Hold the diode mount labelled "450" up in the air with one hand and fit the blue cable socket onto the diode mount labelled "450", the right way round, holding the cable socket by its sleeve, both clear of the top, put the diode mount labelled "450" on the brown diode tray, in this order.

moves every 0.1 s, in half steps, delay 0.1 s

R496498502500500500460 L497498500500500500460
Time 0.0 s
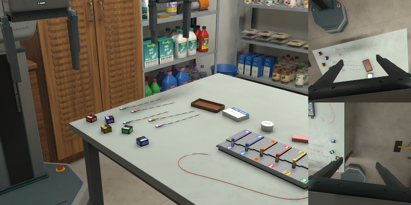C522 R440563437500600500420500440128e355509445 L514567542500600500580500560128e506512626

R500502506501504498460 L497500495500496500460
R505506512503510497460 L495506485500490500460
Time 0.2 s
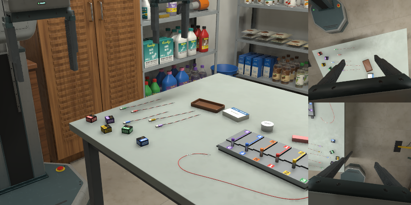C522 R439563437500600500420500440102e355509445 L514567542500600500580500560099e506512626

R516518527502522494460 L493516465499478502460
R527528542505536491460 L492526445499466502465
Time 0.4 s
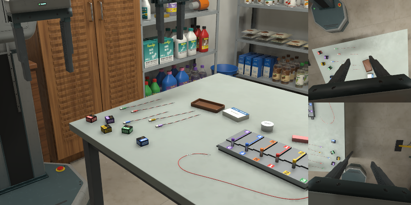C522 R440564438501600501418501443074e356510445 L514568541500600500578500563059e506512625

R536540559509550489461 L489536424497452503500
R544548568512560489500 L490544409499442504500
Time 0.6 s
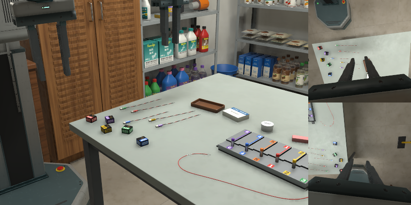C522 R443566442503600502412504452048e356511445 L513570536499600500571501570039e506512622

R547552576513564488500 L488550399498436506500
R550554579516566488500 L489552394498432506500
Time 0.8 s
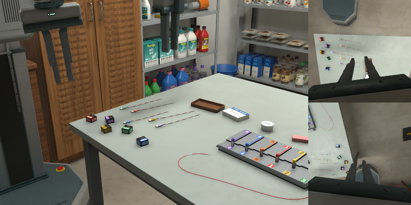C522 R447571448507600504406508468020e357515446 L513574528497600499558502582039e507513615

R551556582519568487500 L487552393498432506500
R551556582521568489500 L487550393498432506500
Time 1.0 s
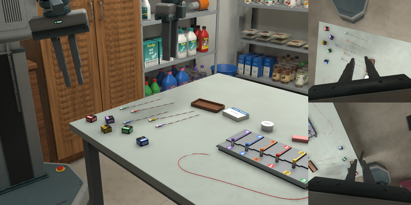C522 R450574452510599506402511482020e359518446 L512577521496600498545503589039e507515607

R552554580521568489500 L487552393499432507500e488522396
R550554579522568490500 L487552393500432506500e483522395
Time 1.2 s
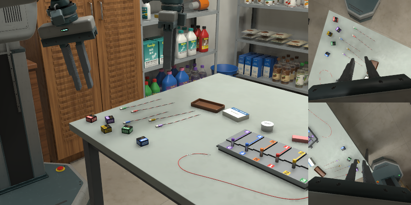C522 R455579459515598509401515502020e360523447 L511582513494600497527504596039e506517599

R552554580524566491500 L487552393500432506500e478524395
R552554580525566493500 L487552393500432506500
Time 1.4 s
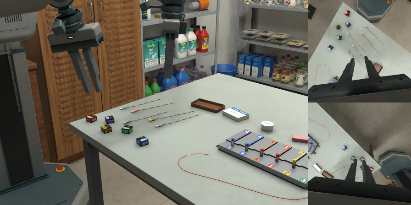C522 R461585467521597512405517527020e362527448 L510588501492600496502504600039e505519591

R552554580528566493500 L489552392500432506500
R552554580529566494500 L489552392502432507500
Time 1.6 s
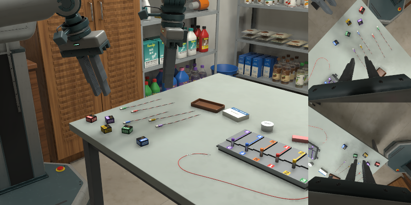C522 R464589472524596514410516541020e364531450 L509591495491600496487503599039e503521582

R550556579529564494500 L488550396502436507500
R549556575530560497500 L487544406502440507500
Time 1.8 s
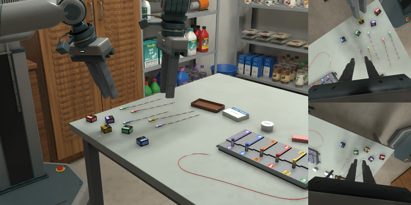C522 R470595480529594517423512563020e366536452 L509597483489599495464501593039e500523573

R544558568527552497500 L489536424500452506500
R538560557523542499500 L492526445500464503500
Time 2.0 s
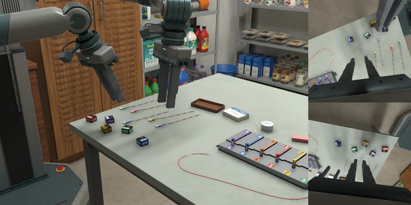C522 R474600486533592520435507576020e368541455 L508601475488599494448499586039e496526565

R528562544515530498500 L495514466499478502500
R519560527
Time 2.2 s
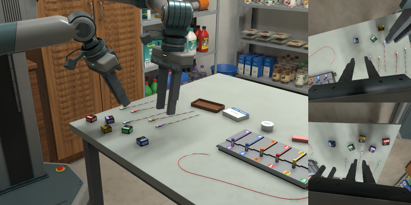C522 R477605491536591522445502583020e369546458 L507603471487599493440498580039e493528559

R511550515504508498500
R506538508
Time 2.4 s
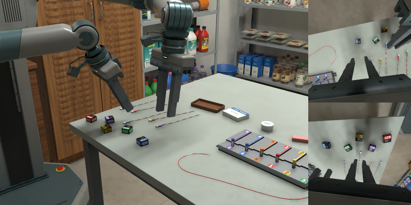C522 R479610493537590522449500586020e370550460 L507604470487599492438498578039e492528557

R502524504
hold
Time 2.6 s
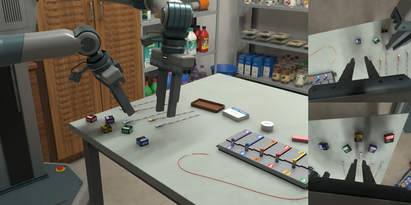C522 R480613494538590522449500586020e371552461 L507604470488599492438498578039e492528557

hold
hold
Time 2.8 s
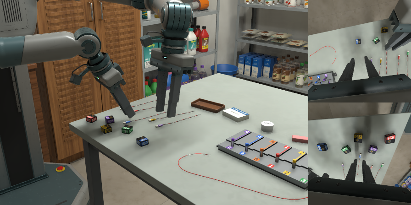C522 R480614494538590522449500586020e371553462 L507604470488599492438499578039e492528557

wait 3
R494494500 L496494502
hold
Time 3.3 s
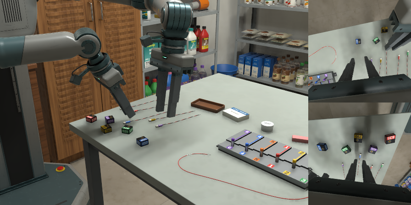C522 R480614494538590522449500586020e371553462 L507604470488599492438499578039e492528557

hold
L496496502
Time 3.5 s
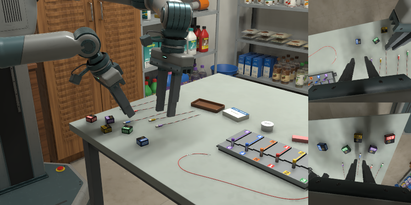C522 R480614494538590522449500586020e371553461 L507603470488599492438499578039e492528557

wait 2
R499504502
R499510502
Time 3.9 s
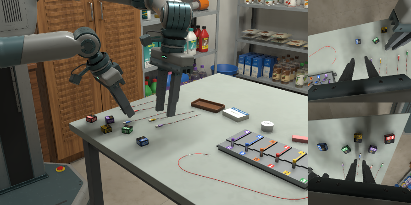C522 R480614494538590522449500586020e371553461 L507603470488599492438499578039e493528558

R499520502
R500526500
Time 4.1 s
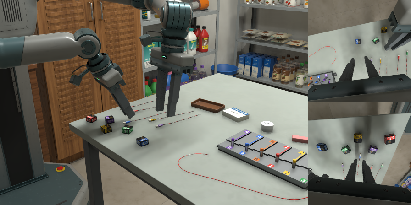C522 R480615494538590522449500586020e371553462 L507603470488599492438499578039e493528558

R500526500
R499520502
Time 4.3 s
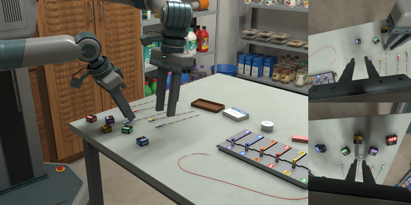C522 R480618494538590522449500586020e371554462 L507603470488599492438499578039e493528558

R497512500
R497506500
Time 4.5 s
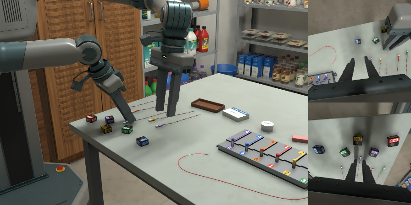C522 R480619494538590522449500586020e371555463 L507603470488599492438499578039e493528558

hold
hold
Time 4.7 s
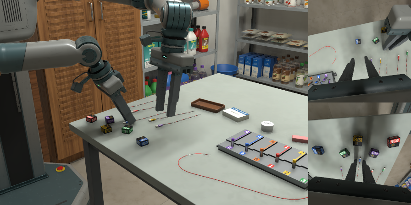C522 R480620494538590522449500586020e371556463 L507603470488599492438499578039e493528558

R497500500500502500480
hold
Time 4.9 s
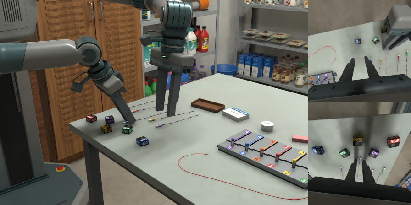C522 R480620494538590522449500586017e371556463 L507603470488599492438499578039e493528558

hold
hold
hold
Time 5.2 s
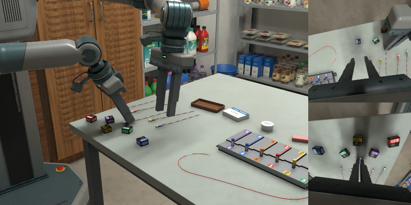C522 R480620494538590522450500587006e371556463 L507603470488599492438499578039e492528557

hold
R497490500
R497476500
R497452500
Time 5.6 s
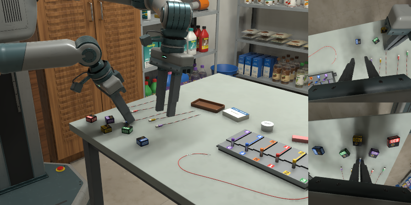C522 R480620494538590522450500587006e371556463 L507603470488599492438499578039e492528557

R498432499500496497500
R500416497502490491500
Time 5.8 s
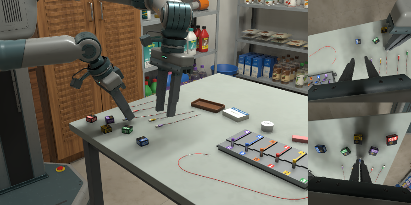C522 R480617494538590522450500587006e371554462 L507603470488599492438499578039e493528558

R504408490506484484500
R507406483511474472500
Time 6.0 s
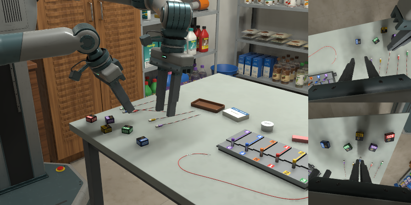C522 R481609493539589523448501585006e371551461 L507603470488599492438499578039e493528558

R511406475513466461500
R515408471514462451500
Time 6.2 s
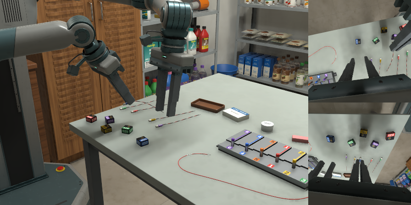C522 R481601492544585529441503581006e368550458 L507603470488599492438499578039e493528558

R516408469515460444500
R518410468513462440500
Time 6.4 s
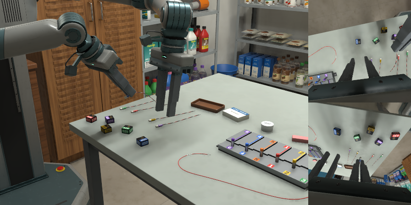C522 R483594489552577538433509574006e365550456 L507603470488599492438499578039e493528558

R518410465510464437500
R518412465508466433500
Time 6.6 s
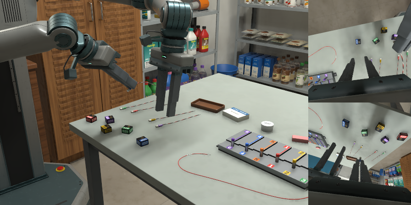C522 R484586487559566547428518567006e361553454 L507603470488599492438499578039e493528558

R518412465507470432500
R516418469506474436500
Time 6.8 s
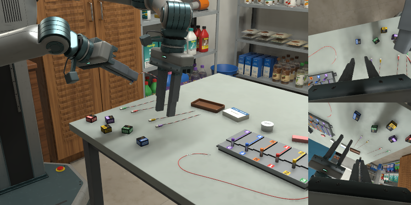C522 R486579484565553554426530560006e359557454 L507603470488599492438499578039e493528558

R514424472505480440500
R510440480504486453500
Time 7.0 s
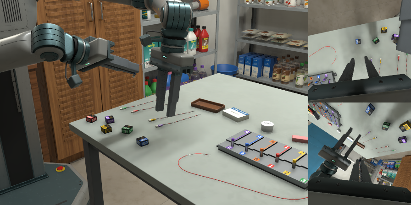C522 R488572481569540560428543555006e358561456 L507603470488599492438499578039e493528558

R506456487502492464500
R502474491502496480500
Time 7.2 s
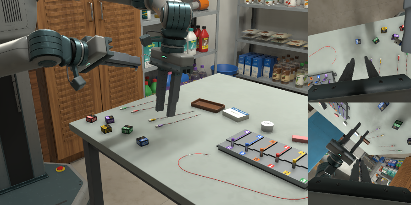C522 R489569479571531563431550553006e359563457 L507603470488599492438499578039e493528558

hold
hold
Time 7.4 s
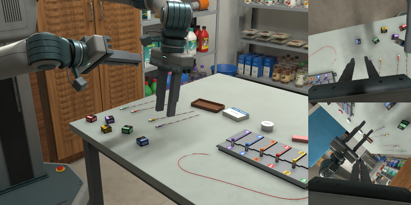C522 R489566478573525564435555552006e359565459 L507603470488599492438499578039e493528558

hold
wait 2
R493496508497500495500 L494498500500492500500
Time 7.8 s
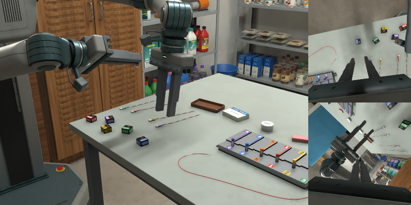C522 R489566478573525564435556552006e360565459 L507603470488599492438499578039e493528558

R489492512491500489500 L493498499502484501500
R481490518485502481500 L491500498503468505500
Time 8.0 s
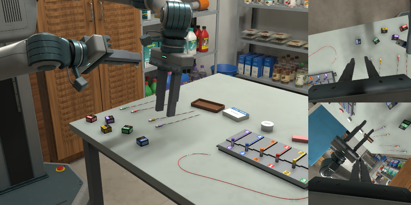C522 R489566479573525564436557551006e359565459 L507603470488599492436498577039e493528558

R475486526478504473500 L490500496503456508500
R467486535471504464500 L488500495504442511500
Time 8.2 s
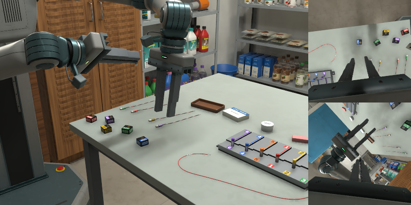C522 R488565480574524563438561550006e358567458 L507603469487599492432497573039e493528558

R463480542466504457500 L487500494505434512500
R459480547462506453500 L486500495507430514500
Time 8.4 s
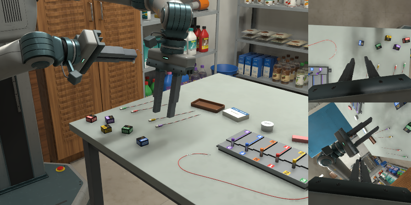C522 R485564483578521559447573544006e353571458 L506604469485598490419493558039e492529558

R458478548459506453500 L485502492508430515500
R460480542463506457500 L485502492508430515500
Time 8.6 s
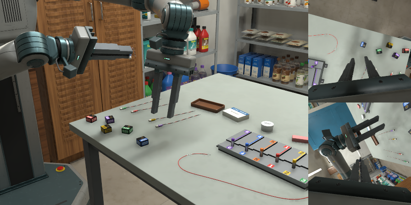C522 R482562487581517555458584536006e348576458 L505604468483598489409489540039e493529558

R464482538466506463500 L485502492508428515500
R472486529474506472500 L485500492508428515500
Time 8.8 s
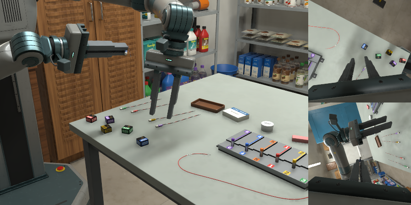C522 R479561490584513552470592526006e343580459 L504604467481597488403484521039e492530557

R480490523483504480500e482528514 L485500492510428516500
R488492514491502489500e495518512 L485500492511430518500
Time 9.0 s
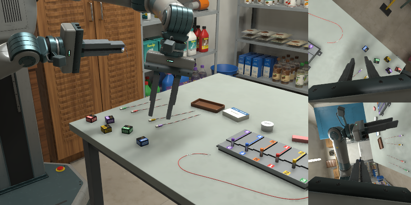C522 R477560492586510550478595520006e340583460 L503605467479597486402479500039e492530558

L487502494512430516500
L485502492514430518500
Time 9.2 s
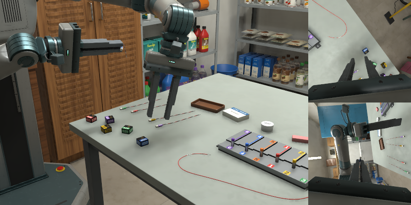C522 R477559494587509549480596518006e339585461 L502605466477596485406475479039e492531558

L484502494514430518500
L484502494513430519500
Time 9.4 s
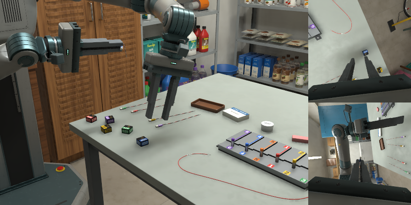C522 R477559494587509549481597517006e339585461 L501605465476596484413471459039e492531558

L487502494513430519500
L487500494514432520500e495502488
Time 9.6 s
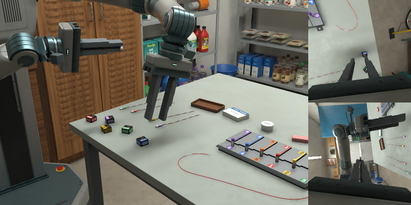C522 R476559494587509549481597517006e339585461 L500606465474595483422469446039e492532558

L487500494517432520500
L485500492517432520500
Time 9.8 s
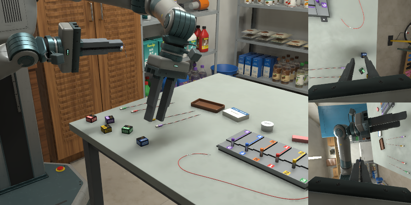C522 R476559494587509549481597517006e339585461 L499606464472594482436468430039e492532558

L485502492517432520500
R497498500498500499500 L485502492518432521500
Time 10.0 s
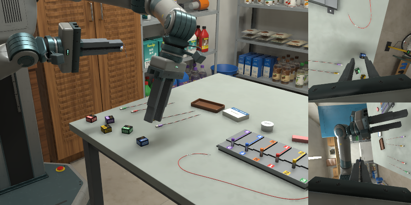C522 R477559494587509549481597517006e339585461 L498606463470593480458469415039e492532558

L486502495518432521500
L484500494520432523500
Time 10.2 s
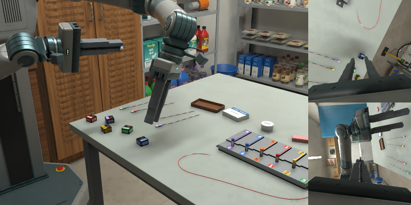C522 R476559494587509549481597517006e339585461 L497607463469593480472470409039e492532558

L485500492520432523500
L485500492520434523500
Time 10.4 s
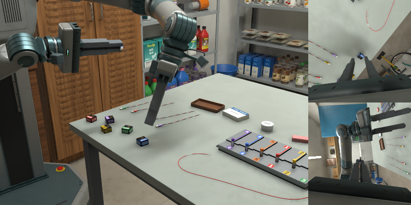C522 R477559493587508549481597517006e339585461 L496607462466592478498476403039e492533558

L485502492520434523500
L487504494520438523500
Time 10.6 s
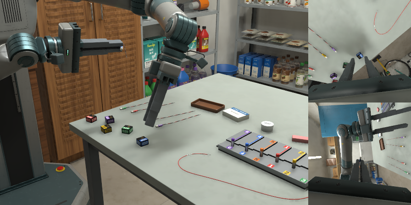C522 R477559493587508549481597517006e339585461 L495607461465591477518482403039e492533558

L487508494520442523500
L490514496517452517500
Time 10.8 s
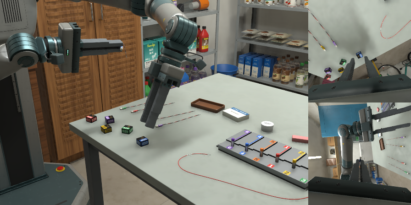C522 R477559493587508549481597517006e339585461 L494608461463590475536490407039e492534558

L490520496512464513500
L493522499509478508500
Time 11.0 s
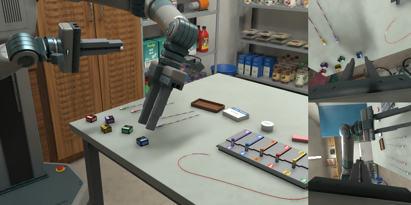C522 R477559493587508549481597517006e339585461 L493609460462589475549496413039e492535557

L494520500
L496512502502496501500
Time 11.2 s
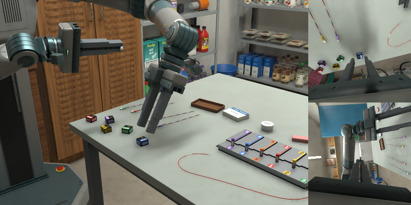C522 R477559493587508549481597517006e339585461 L493611460461588474554500416039e491536557

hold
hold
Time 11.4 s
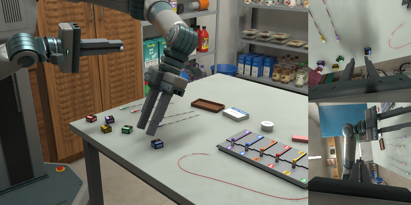C522 R477559493587508549481597517006e339585461 L493613460461588474555500417039e491537556

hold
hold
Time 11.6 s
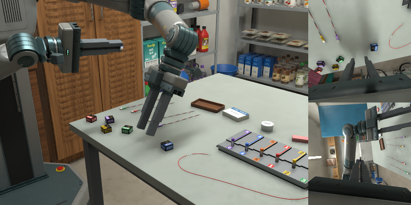C522 R477559493587508549481597517006e339585461 L493613460461588474555500417039e491537557

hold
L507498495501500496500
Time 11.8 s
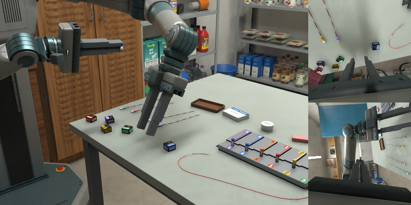C522 R477559493587508549481597517006e339585461 L493613460461588474555500417039e491537557

L519498490502500489500
L537498479504502477500
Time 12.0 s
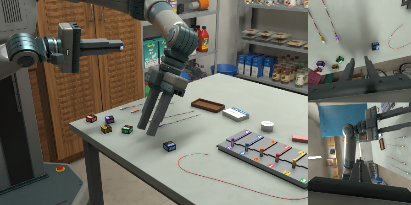C522 R477559493587508549481597517006e339585461 L493613460461589474555500417039e491537557

L552498471506502468500
L561498463509502463500
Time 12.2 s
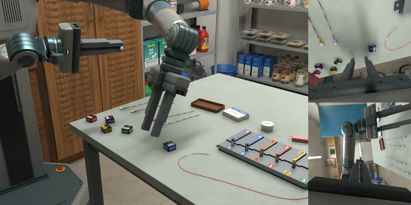C522 R477559494587509549481597517006e339585461 L497613458467591476555497416039e490536554

L566498465509502460500
L556496469508502464500
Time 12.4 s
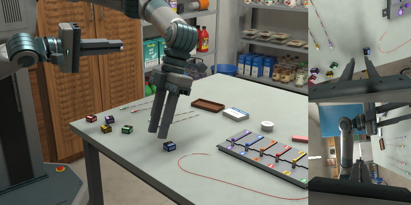C522 R477559493587508549481597517006e339585461 L503613454477595478554494416039e486534549

L540496479505502473500
L523496489503500484500
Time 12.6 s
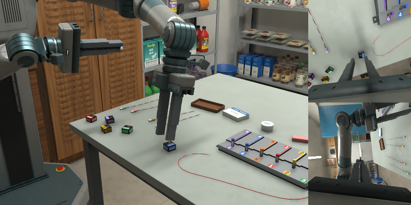C522 R476559493587508549481597517006e339585461 L507613452486597480552490415039e482532543

hold
L502496501
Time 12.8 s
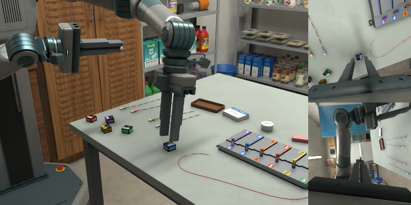C522 R476559493587508549481597517006e339585461 L509613451490598481552489415039e479532540

hold
hold
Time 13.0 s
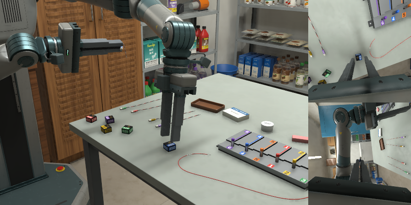C522 R476559493587508549481597517006e339585461 L510613450491598481552489415039e479532539

hold
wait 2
L495496506
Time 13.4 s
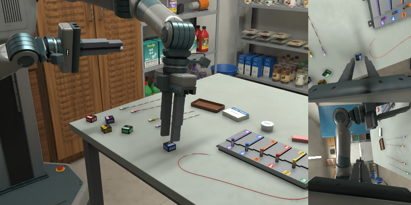C522 R476559493587508549481597517006e339585461 L510613450491598481552489415039e479532539

hold
hold
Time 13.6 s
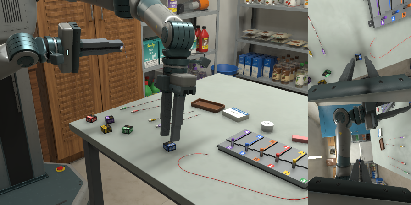C522 R476559493587508549481597517006e339585461 L510613450491598481552489415039e479532539

hold
hold
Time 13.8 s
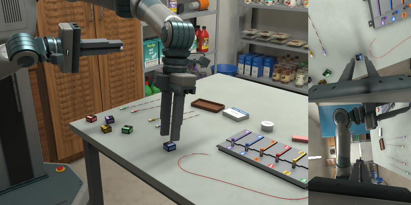C522 R476559493587508549481597517006e339585461 L510613451491598481552489415039e479532540

L497504503
L497510503
L497520503
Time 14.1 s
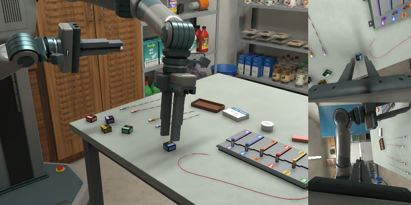C522 R476559493587508549481597517006e339585461 L510613451491598481552489415039e479532540

L497526503
L497526503
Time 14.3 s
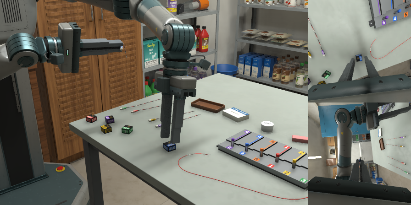C522 R476559493587508549481597517006e339585461 L510615451491598481552489415039e479533539

L496522505
L496512505
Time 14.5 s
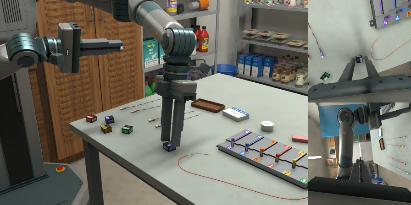C522 R476559493587508549481597517006e339585461 L510617451491598481552489415039e478535538

hold
hold
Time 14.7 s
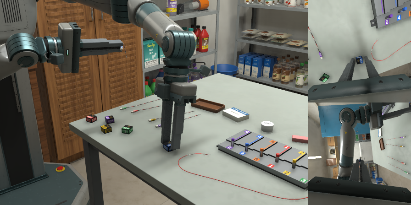C522 R476559493587508549481597517006e339585461 L510619451491598481552489415039e477536538

L496498505500500500462
hold
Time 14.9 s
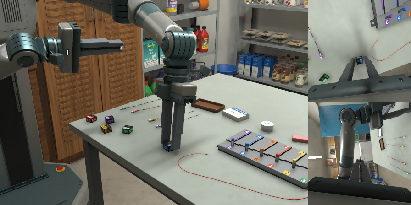C522 R476559493587508549481597517006e339585461 L510619451491598481552489415039e477536538

L495496503
hold
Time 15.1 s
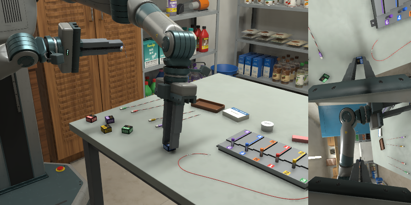C522 R476559493587508549481597517006e339585461 L510619451491598481552489415024e477536538

hold
hold
L495494506
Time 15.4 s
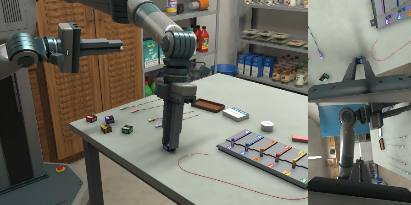C522 R476559493587508549481597517006e339585461 L510619451491598482552489415024e477536538

L491488511
L482482524503500500500
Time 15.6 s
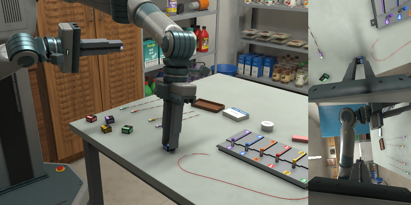C522 R476559493587508549481597517006e339585461 L510619451491598482552489415024e477536538

L471480539504500501500
L458484557507500504500
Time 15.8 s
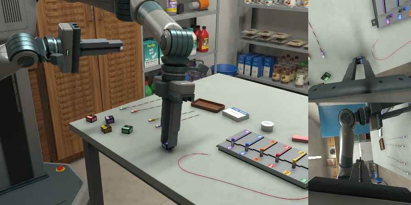C522 R476559493587508549481597517006e339585461 L508618452491598482552489415024e479534540

L452490564508500507500
L453496560509500508500
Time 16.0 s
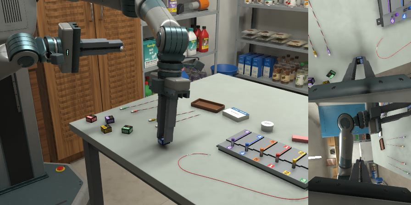C522 R476559493587508549481597517006e339585461 L505617457490598484552491415024e484532546

L459502549508500507500
L470508535
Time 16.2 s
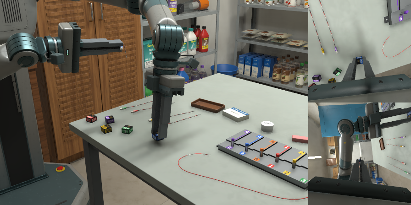C522 R476559494587508549481597517006e339585461 L502616462489598486552494415024e489531551

L480510523
L488510514502500501500
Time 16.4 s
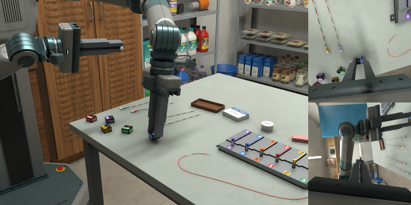C522 R476559493587508549481597517006e339585461 L499617464488598487552496415024e490530554

hold
L496502505
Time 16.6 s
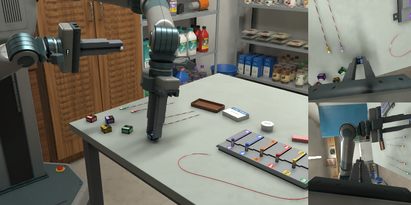C522 R477559493587508549481597517006e339585461 L499618465487598488552496415024e491531555

L497500503500500500510
hold
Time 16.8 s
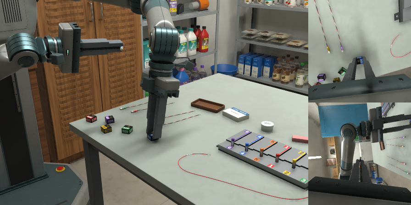C522 R477559493587508549481597517006e339585461 L499619466487598488552497415024e491531555

hold
hold
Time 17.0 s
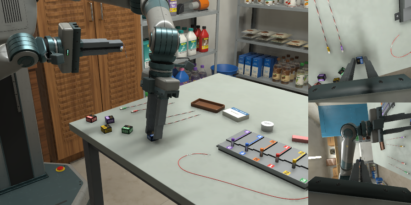C522 R477559493587508549481597517006e339585461 L499619466487598488552497415034e491531555

L500496497
L514496481497500497500
L531498458494500498500
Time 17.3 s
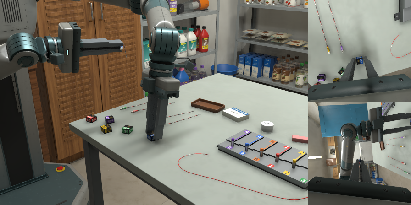C522 R477559494587508549481597517006e339585461 L499619465487598488552496415034e491531555

L543498442491500498500
L548500436490500496500
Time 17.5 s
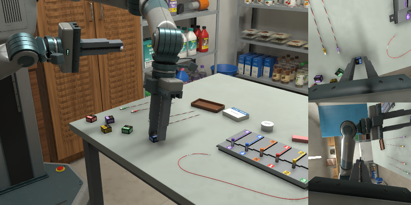C522 R477559494587509549481597517006e339585461 L502619462487598486552495415034e489532553

L543498442490500496500
L525498469492500501500
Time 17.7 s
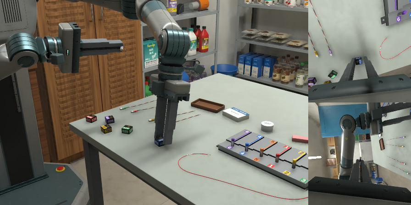C522 R477559493587509549481597517006e339585461 L506619456488598484552492415034e485534547

L504498498493500508500
L490496520494500513500
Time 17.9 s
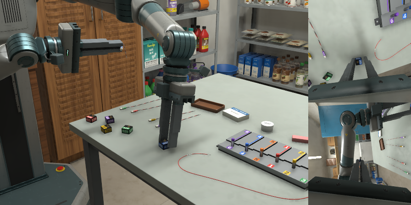C522 R476559493587508549481597517006e339585461 L508619453487597482552491415034e480536541

L484498531495500514500
L481496531497500516500
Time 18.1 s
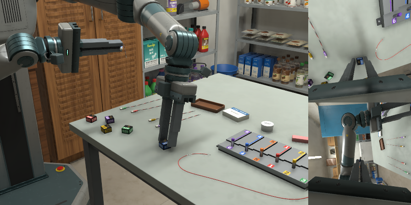C522 R476559493587508549481597517006e339585461 L508619455483597480552492415034e481536543

L479498530497500516500
L479498530495502517500
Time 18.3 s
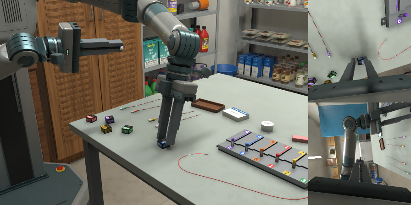C522 R477559494587508549481597517006e339585461 L507619457480596479553493415034e484537547

L481496531495502517500
L481496531495502517500
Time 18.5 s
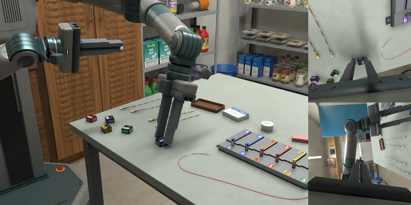C522 R476559493587508549481597517006e339585461 L505619459474594478553495415034e486537550

L481496531497500516500
L479498530497500516500
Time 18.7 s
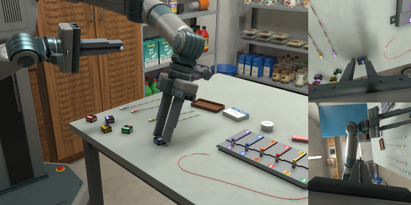C522 R476559493587508549481597517006e339585461 L504619461471593477552496415034e488538553

L481496528497500516500
L485496524498502514500
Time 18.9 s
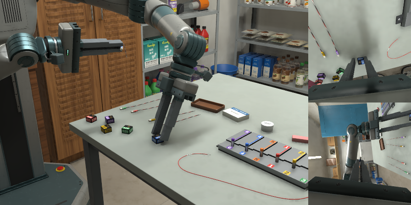C522 R477559493587508549481597517006e339585461 L502619464466591476553498415034e490539556

L488496519498502511500
hold
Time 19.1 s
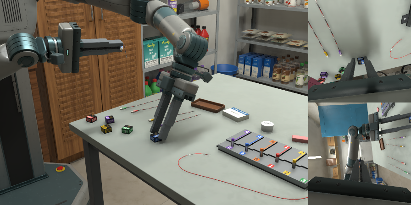C522 R477559494587509549481597517006e339585461 L501619466462589476552499415034e491540558

hold
hold
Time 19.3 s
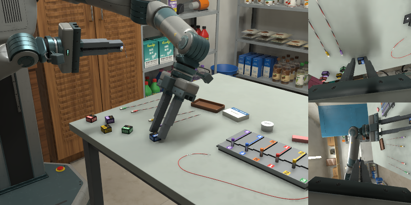C522 R477559493587509549481597517006e339585461 L501619467460588475552500415034e491541559

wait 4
L497498500
hold
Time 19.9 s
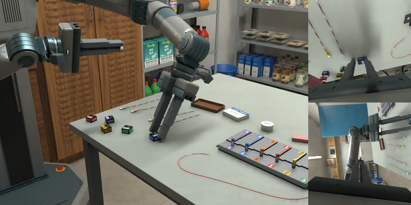C522 R477559493587508549481597517006e339585461 L501619467460588476552500415034e491541559

hold
hold
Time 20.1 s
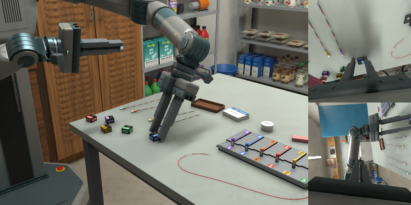C522 R477559493587508549481597517006e339585461 L501619467460588476552500415034e491541559

L500498500
L504498498500502500500
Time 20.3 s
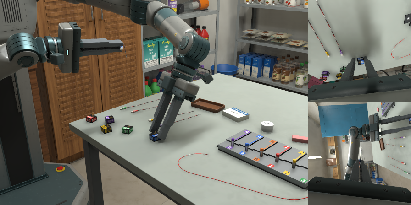C522 R477559493587508549481597517006e339585461 L501619467460588476552500415034e491541559

hold
hold
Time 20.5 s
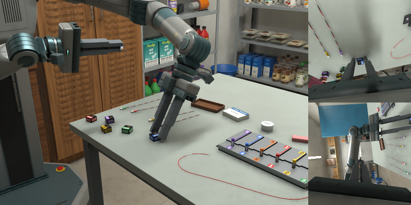C522 R477559494587509549481597517006e339585461 L502619466460588476552500414034e491541558

hold
hold
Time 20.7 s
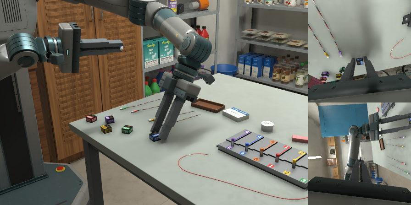C522 R477559493587508549481597517006e339585461 L502619466459588476551500414034e490541557

L497498503500500500466
hold
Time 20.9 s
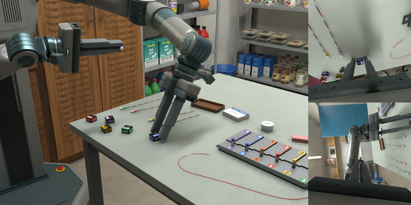C522 R477559493587508549481597517006e339585461 L502619466459588476551500414032e490541557

hold
hold
hold
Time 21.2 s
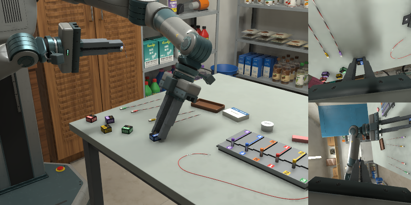C522 R477559493587508549481597517006e339585461 L502619466459588476551500414024e490541556

hold
L497488500
L496478502498500499500
L496460502496502499500
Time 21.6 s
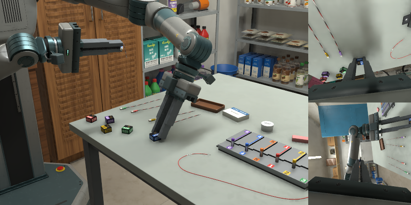C522 R477559493587508549481597517006e339585461 L502619466459588476551500414024e490541556

L495444506490502499500
L492430509477506501500
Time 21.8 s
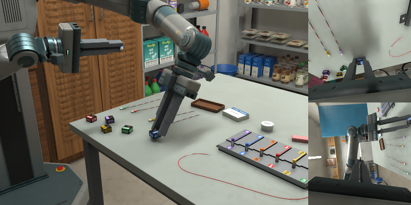C522 R477559493587508549481597517006e339585461 L502616466460588475551499414024e491540558

L489424512465510501500
L485422517449514500500
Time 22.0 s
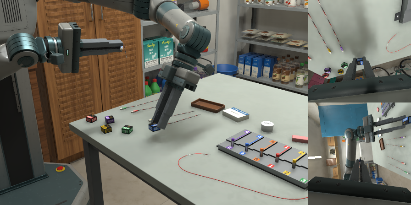C522 R476559493587508549481597517006e339585461 L501610467459586470550494413024e494538563

L484422521439516500500
L482420524432516499500e536524635
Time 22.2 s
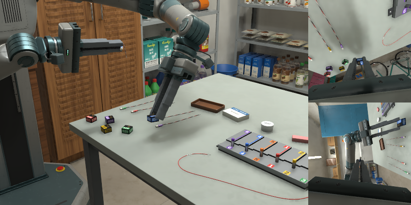C522 R476559493587508549481597517006e339585461 L501606468459583463547485413024e498537572

L482418524430516497500
L480420523430514495500
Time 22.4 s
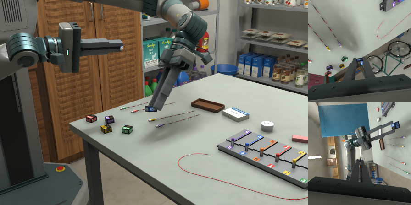C522 R477559494587509549481597517006e339585461 L500600469457575450543468415024e502539584

L482420521430514492500
R500504500 L482422521429510490500
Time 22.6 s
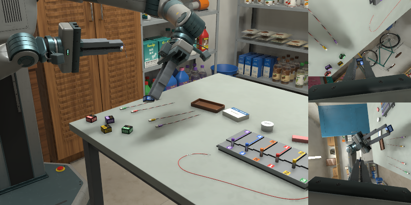C522 R477559494587509549481597517006e339585461 L498593471455565438539452421024e504541595

R508510499 L483420522429508490500
R523516499 L483422522428506488500
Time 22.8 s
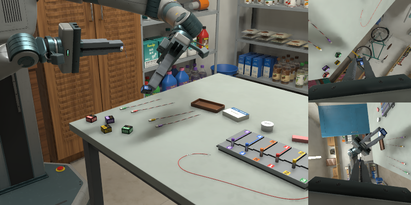C522 R477560493587509549481597517006e339585461 L496585473455549426534432435024e504545603

R535520496 L483422522430504486500
R548520494 L484428521434502487500
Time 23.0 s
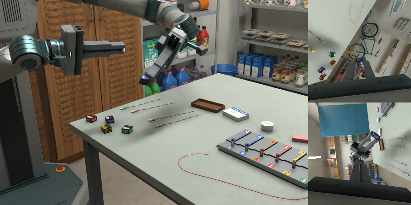C522 R479561493587508549481597517006e340586462 L495579475455535418530419449024e503550611

R553518491 L487436518441498488500
R548512491 L490450515453498490500
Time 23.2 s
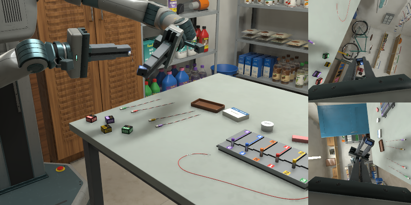C522 R483563493587508549481597517006e343586464 L494573477455521413526410465024e501555617

R538510490 L491464511466498494500
R522504490 L495478506
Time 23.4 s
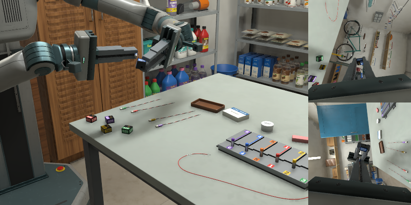C522 R488565492587508549481597517006e347585465 L493569478457511411524406477024e498561620

R512502489 L495488503490500499500
R502500491
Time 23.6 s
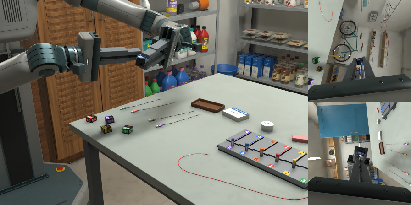C522 R489565491587508549481597517006e350585466 L493568479457507410523405481024e497564621

hold
R497498497
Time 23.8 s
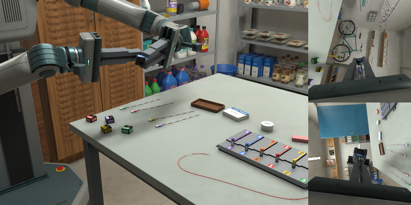C522 R490566490587508549481597517006e350584466 L493567479457505410523404483024e497565621

hold
hold
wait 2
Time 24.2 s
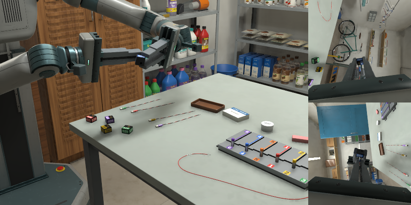C522 R490566490587508549481597517006e350584466 L493567479457505410523404483024e496565621

hold
R497498500
R498500499
hold
R497500497
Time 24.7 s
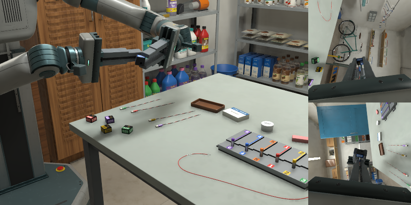C522 R490566490587508549481597517006e350584466 L493567479457505410523404483024e497565621

R497498497
hold
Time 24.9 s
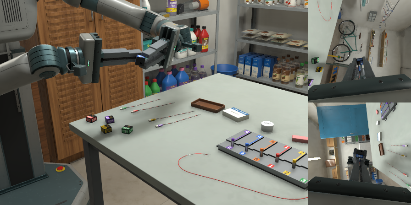C522 R490566490587508549481597517006e351584467 L493567479457505410523404483024e497565621

hold
hold
hold
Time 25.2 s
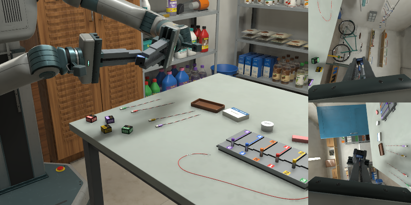C522 R490566489587509549481597517006e351584467 L493567479457505410523404483024e497565621

R497498497
R498498496
R497498495
R497498495
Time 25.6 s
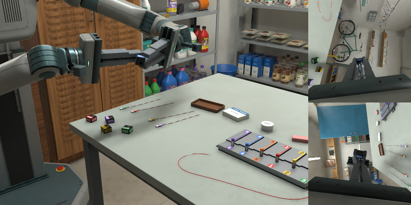C522 R490566489587508549481597517006e351584467 L493567479457505410523404483024e497565621

R497498495
R497498495
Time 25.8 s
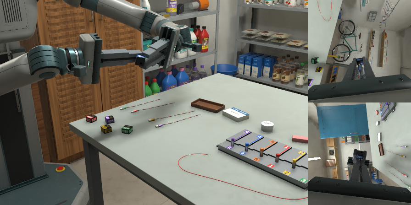C522 R490566489587508549481597517006e351584467 L493567479457505410523404483024e497565621

hold
hold
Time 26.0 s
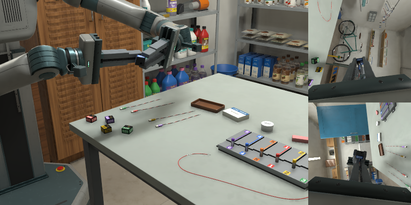C522 R490566488587508549481597517006e351584467 L493567479457505410523404483024e497565621

R497498495
hold
R498498490
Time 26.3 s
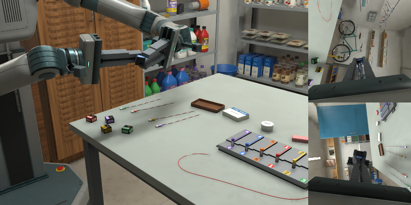C522 R491566488587508549481597517006e351584467 L493567478457505410523404483024e497565621

R498500487
R498500485
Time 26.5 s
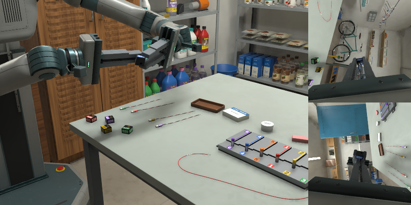C522 R491566488586508550481597517006e351584466 L493567478457505410523404483024e497565621

R498500485
hold
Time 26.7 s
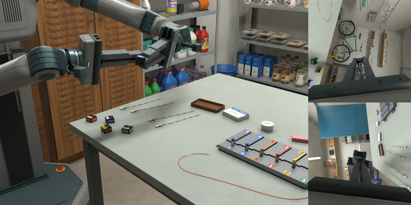C522 R491566487586508550481597517006e351584467 L493567478457505410523404483024e497565621

hold
hold
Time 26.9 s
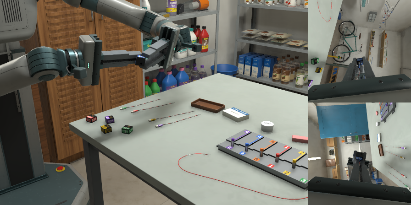C522 R491566487586508550481597517006e351584466 L493567478457505410523404483024e497565621

hold
R497498497
R496498502
R495496506
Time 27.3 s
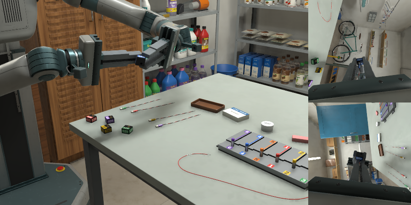C522 R491566487586508550481597517006e351584466 L493567478458505410523404483024e497565621

R496496507
hold
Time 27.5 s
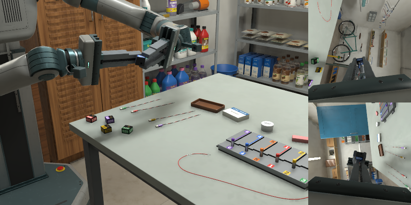C522 R491566487587508549481597517006e351584466 L493567478457505410523404483024e497565621

hold
hold
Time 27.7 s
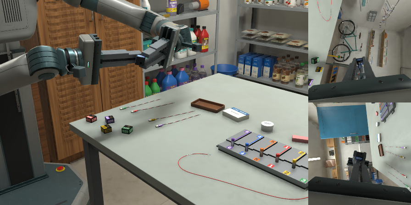C522 R491566487587509549481597517006e351584466 L493567479457505410523404483024e497565621

R496496502500500500510
R496496502500500500507
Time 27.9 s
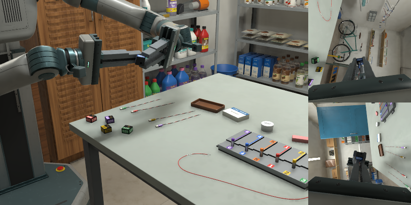C522 R491566487587509549481597517006e351584466 L493567479457505410523404483024e497565621

R490496502
R483496504
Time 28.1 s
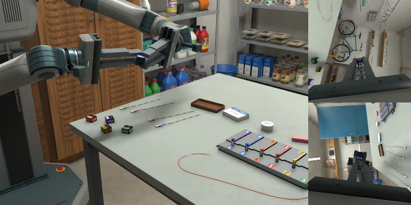C522 R490566488587509549481597517013e351584466 L493567479457505410523404483024e497565621

R468492504
R453488502 L499498502
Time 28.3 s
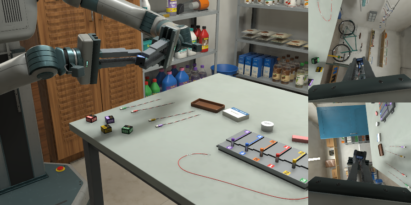C522 R489566488587509549481597517013e350584466 L493567479457505410523404483024e497565621

R435484489 L505502507507500501500
R420480473 L515510516516500506500
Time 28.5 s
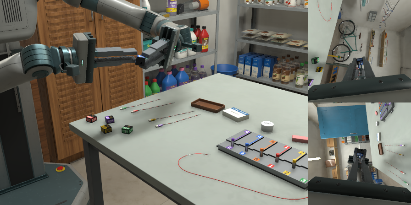C522 R485565488587509549481597517013e347585465 L493567479457505410523404483024e497565621

R409478452 L533522532530498511500
R401476440 L551534545542498516500
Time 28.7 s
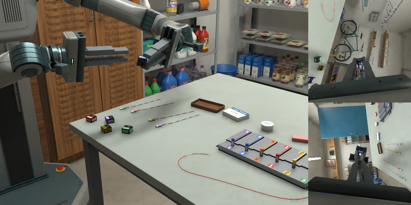C522 R479564485587509548481597517013e342585462 L495568480457509410525406478024e497563621

R404478434 L568544559554494521500
R411478438 L577552567562492523500
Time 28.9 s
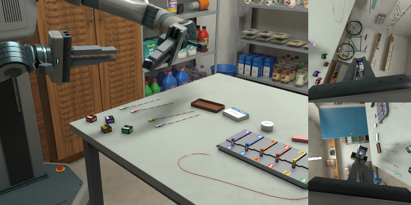C522 R471562480587509548481597517013e335585459 L499572484457518412530410467024e499559623

R429484451 L583556573568488522500
R448486465 L584558574569486521500
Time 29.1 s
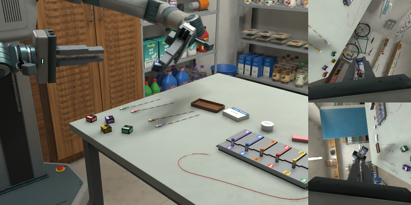C522 R464560475587509548481597517013e328585457 L506576489457530415537420453024e501552625

R472492481 L586558575569482521500
L584558574568478520500
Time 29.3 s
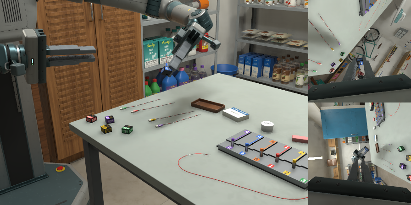C522 R460560472587509549481597517013e324584455 L511580494457541419542430442024e503546625

L584556574569474518500
L584556574569472515500
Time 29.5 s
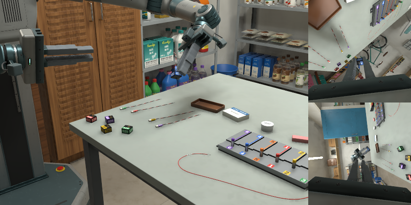C522 R459559471587509549481597517013e323584455 L520586501459556428551449431024e504542624

L583556573569470513500
L581556571566468510500
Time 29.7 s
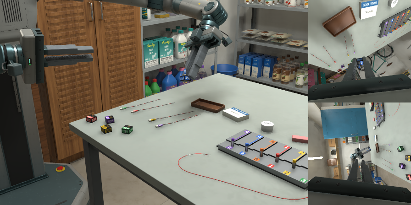C522 R459559471587509549481597517013e323584455 L528591508462568437559465427024e505539621

L577558567560468507500
L568558562554470505500
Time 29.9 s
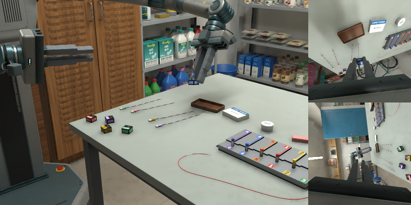C522 R459559471587509549481597517013e323584455 L535596513465577447567481428024e506536617

R496498502 L551558548543476503500
L535556533530484499500
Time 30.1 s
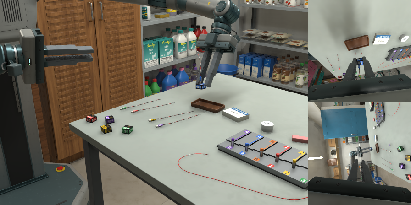C522 R459559471587509549481597517013e323584455 L541601519467584457573493432024e506535613

L517546517517492499500
L505536507
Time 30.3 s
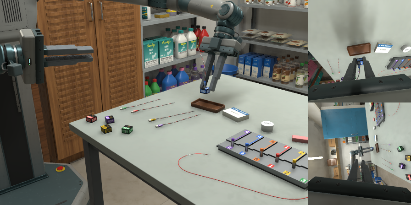C522 R459559471587509549481597517013e323584455 L544606521469587462576499435024e506535609

hold
L497508500501500498500
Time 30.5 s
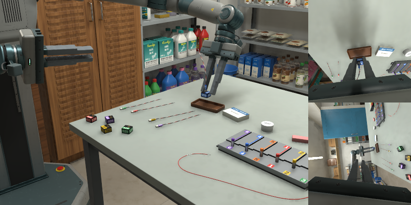C522 R459559471587509549481597517013e323584455 L545609522469588464576500436024e506536607

hold
hold
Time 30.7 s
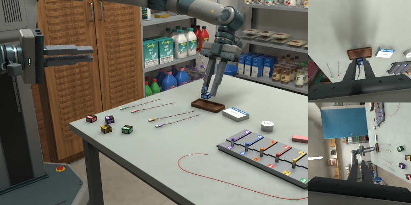C522 R459559471587509549481597517013e323584455 L545610522469588464576500436024e506536606

hold
hold
R497498500
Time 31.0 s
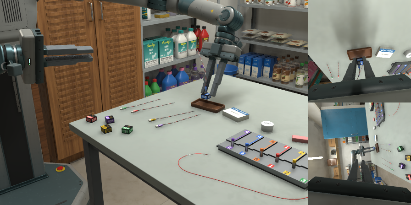C522 R459559471587509549481597517013e323584455 L544610522470588464576500436024e506536606

hold
L496494499
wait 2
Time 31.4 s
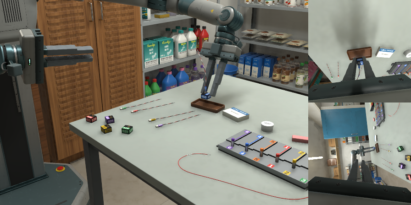C522 R459559471587509549481597517013e323584455 L544610522470588464576500436024e506536606

L497496500
hold
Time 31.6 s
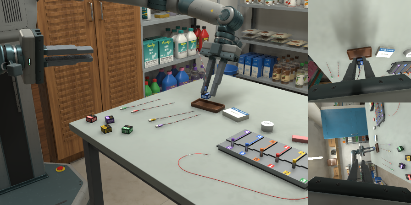C522 R459559471587509549481597517013e323584455 L544610521470588464576500436024e506536606

hold
L497506500
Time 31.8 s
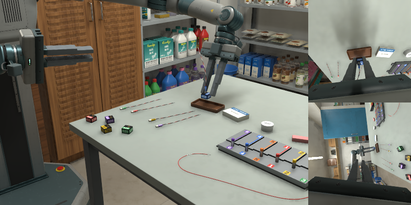C522 R459559471587509549481597517013e323584455 L544610521470588464576500436024e506536606

L500514500
L500526500
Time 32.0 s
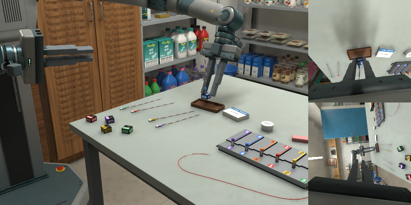C522 R459559471587509549481597517013e323584455 L544610521470588464576500435024e506536606

L501532498
L500534500
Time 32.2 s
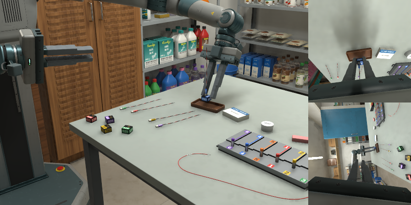C522 R459559471587509549481597517013e323584455 L545612521469588464576500435024e505538605

L499528502
L499518502
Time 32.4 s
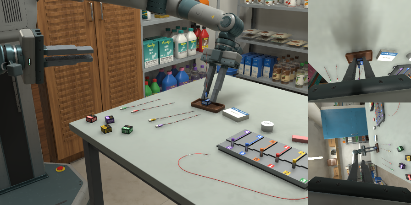C522 R459559471587509549481597517013e323584455 L545616521469588464576500435024e505539604

L497512500
hold
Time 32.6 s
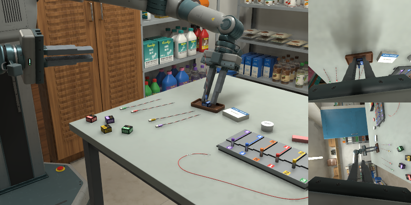C522 R459559471587509549481597517013e323584455 L545618521469588464576500436024e505540603

hold
hold
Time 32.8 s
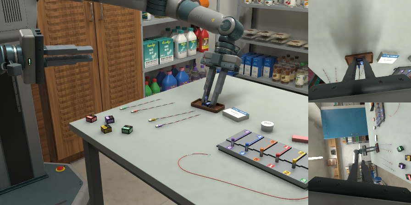C522 R459559471587509549481597517013e323584455 L545618521470588464576500436024e505541603

hold
hold
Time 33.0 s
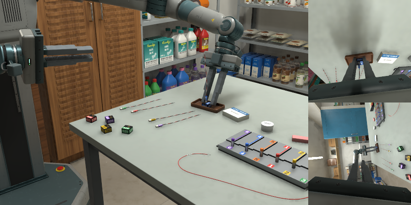C522 R459559471587509549481597517013e323584455 L545618521470588464576500436024e505541603

hold
hold
L496498502500500500510
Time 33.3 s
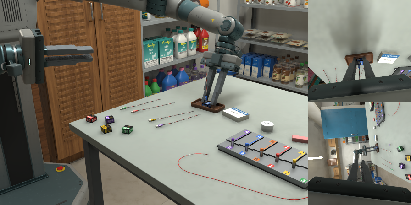C522 R459559471587509549481597517013e323584455 L545618521470588464576500436024e505541603

L496496502500500500508
L496492502
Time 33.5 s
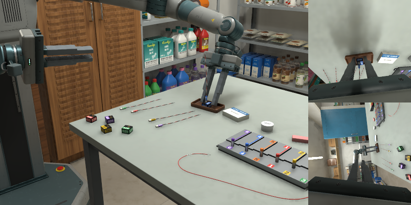C522 R459559471587509549481597517013e323584455 L545619521469588464576500436033e505541603

L497486500
L500478506
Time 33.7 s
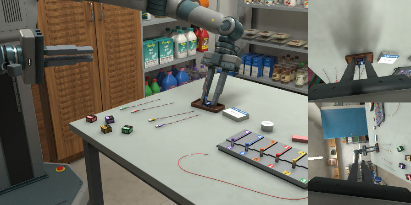C522 R459559471587509549481597517013e323584455 L545618521469588464576500436032e505541603

L505468510
L516452522
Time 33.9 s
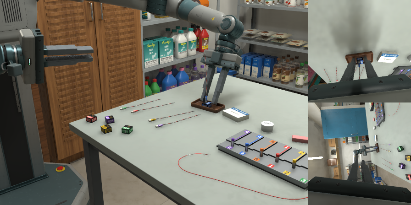C522 R459559471587509549481597517013e323584455 L545617522469588464576500436032e505540604

L526440534
L539430553
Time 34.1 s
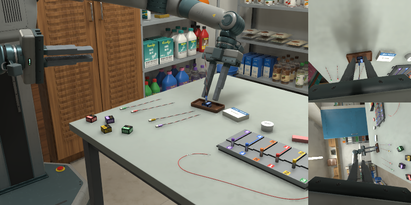C522 R459559471587509549481597517013e323584455 L547613523469588464576500436032e505539604

L548426563
L550428565
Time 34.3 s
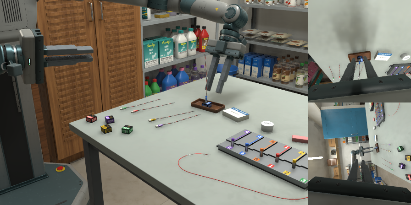C522 R459559471587509549481597517013e323584455 L549609526469588464576500435032e506536606

L544436560
L534450546
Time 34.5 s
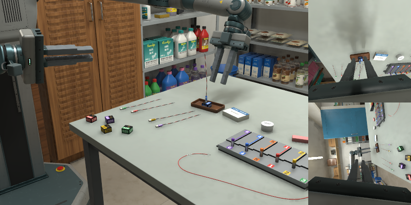C522 R459559471587509549481597517013e323584455 L554603532469588464576500436032e506533607

L522464533
L510478519
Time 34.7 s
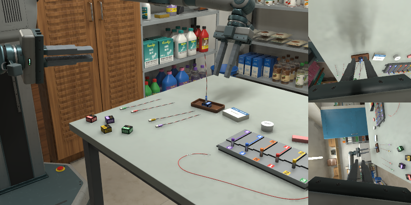C522 R459559471587509549481597517013e323584455 L558598537469588464576500436032e506531607

L502488510
hold
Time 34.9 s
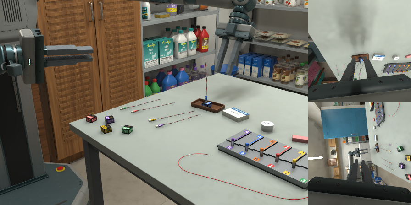C522 R459559471587509549481597517013e323584455 L559596538469588464576500436032e506530606

hold
hold
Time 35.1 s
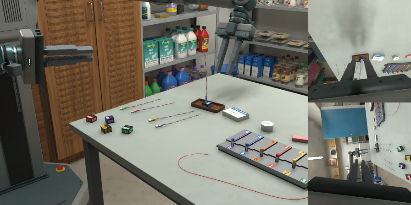C522 R459559471587509549481597517013e323584455 L560596539469588464576500435032e506530606

hold
hold
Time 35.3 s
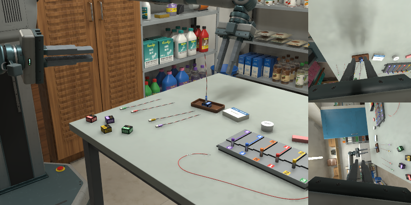C522 R459559471587509549481597517013e323584455 L560596539469588464576500435032e506530606

hold
hold
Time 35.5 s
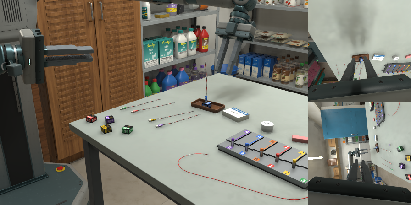C522 R459559471587509549481597517013e323584455 L560596539469588464576500436032e506530606

hold
hold
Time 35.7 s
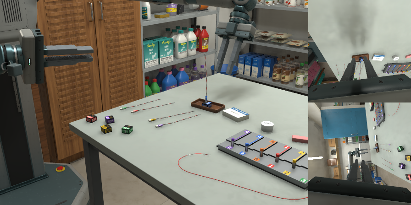C522 R459559471587509549481597517013e323584455 L560596538469588464576500436032e506530606

done
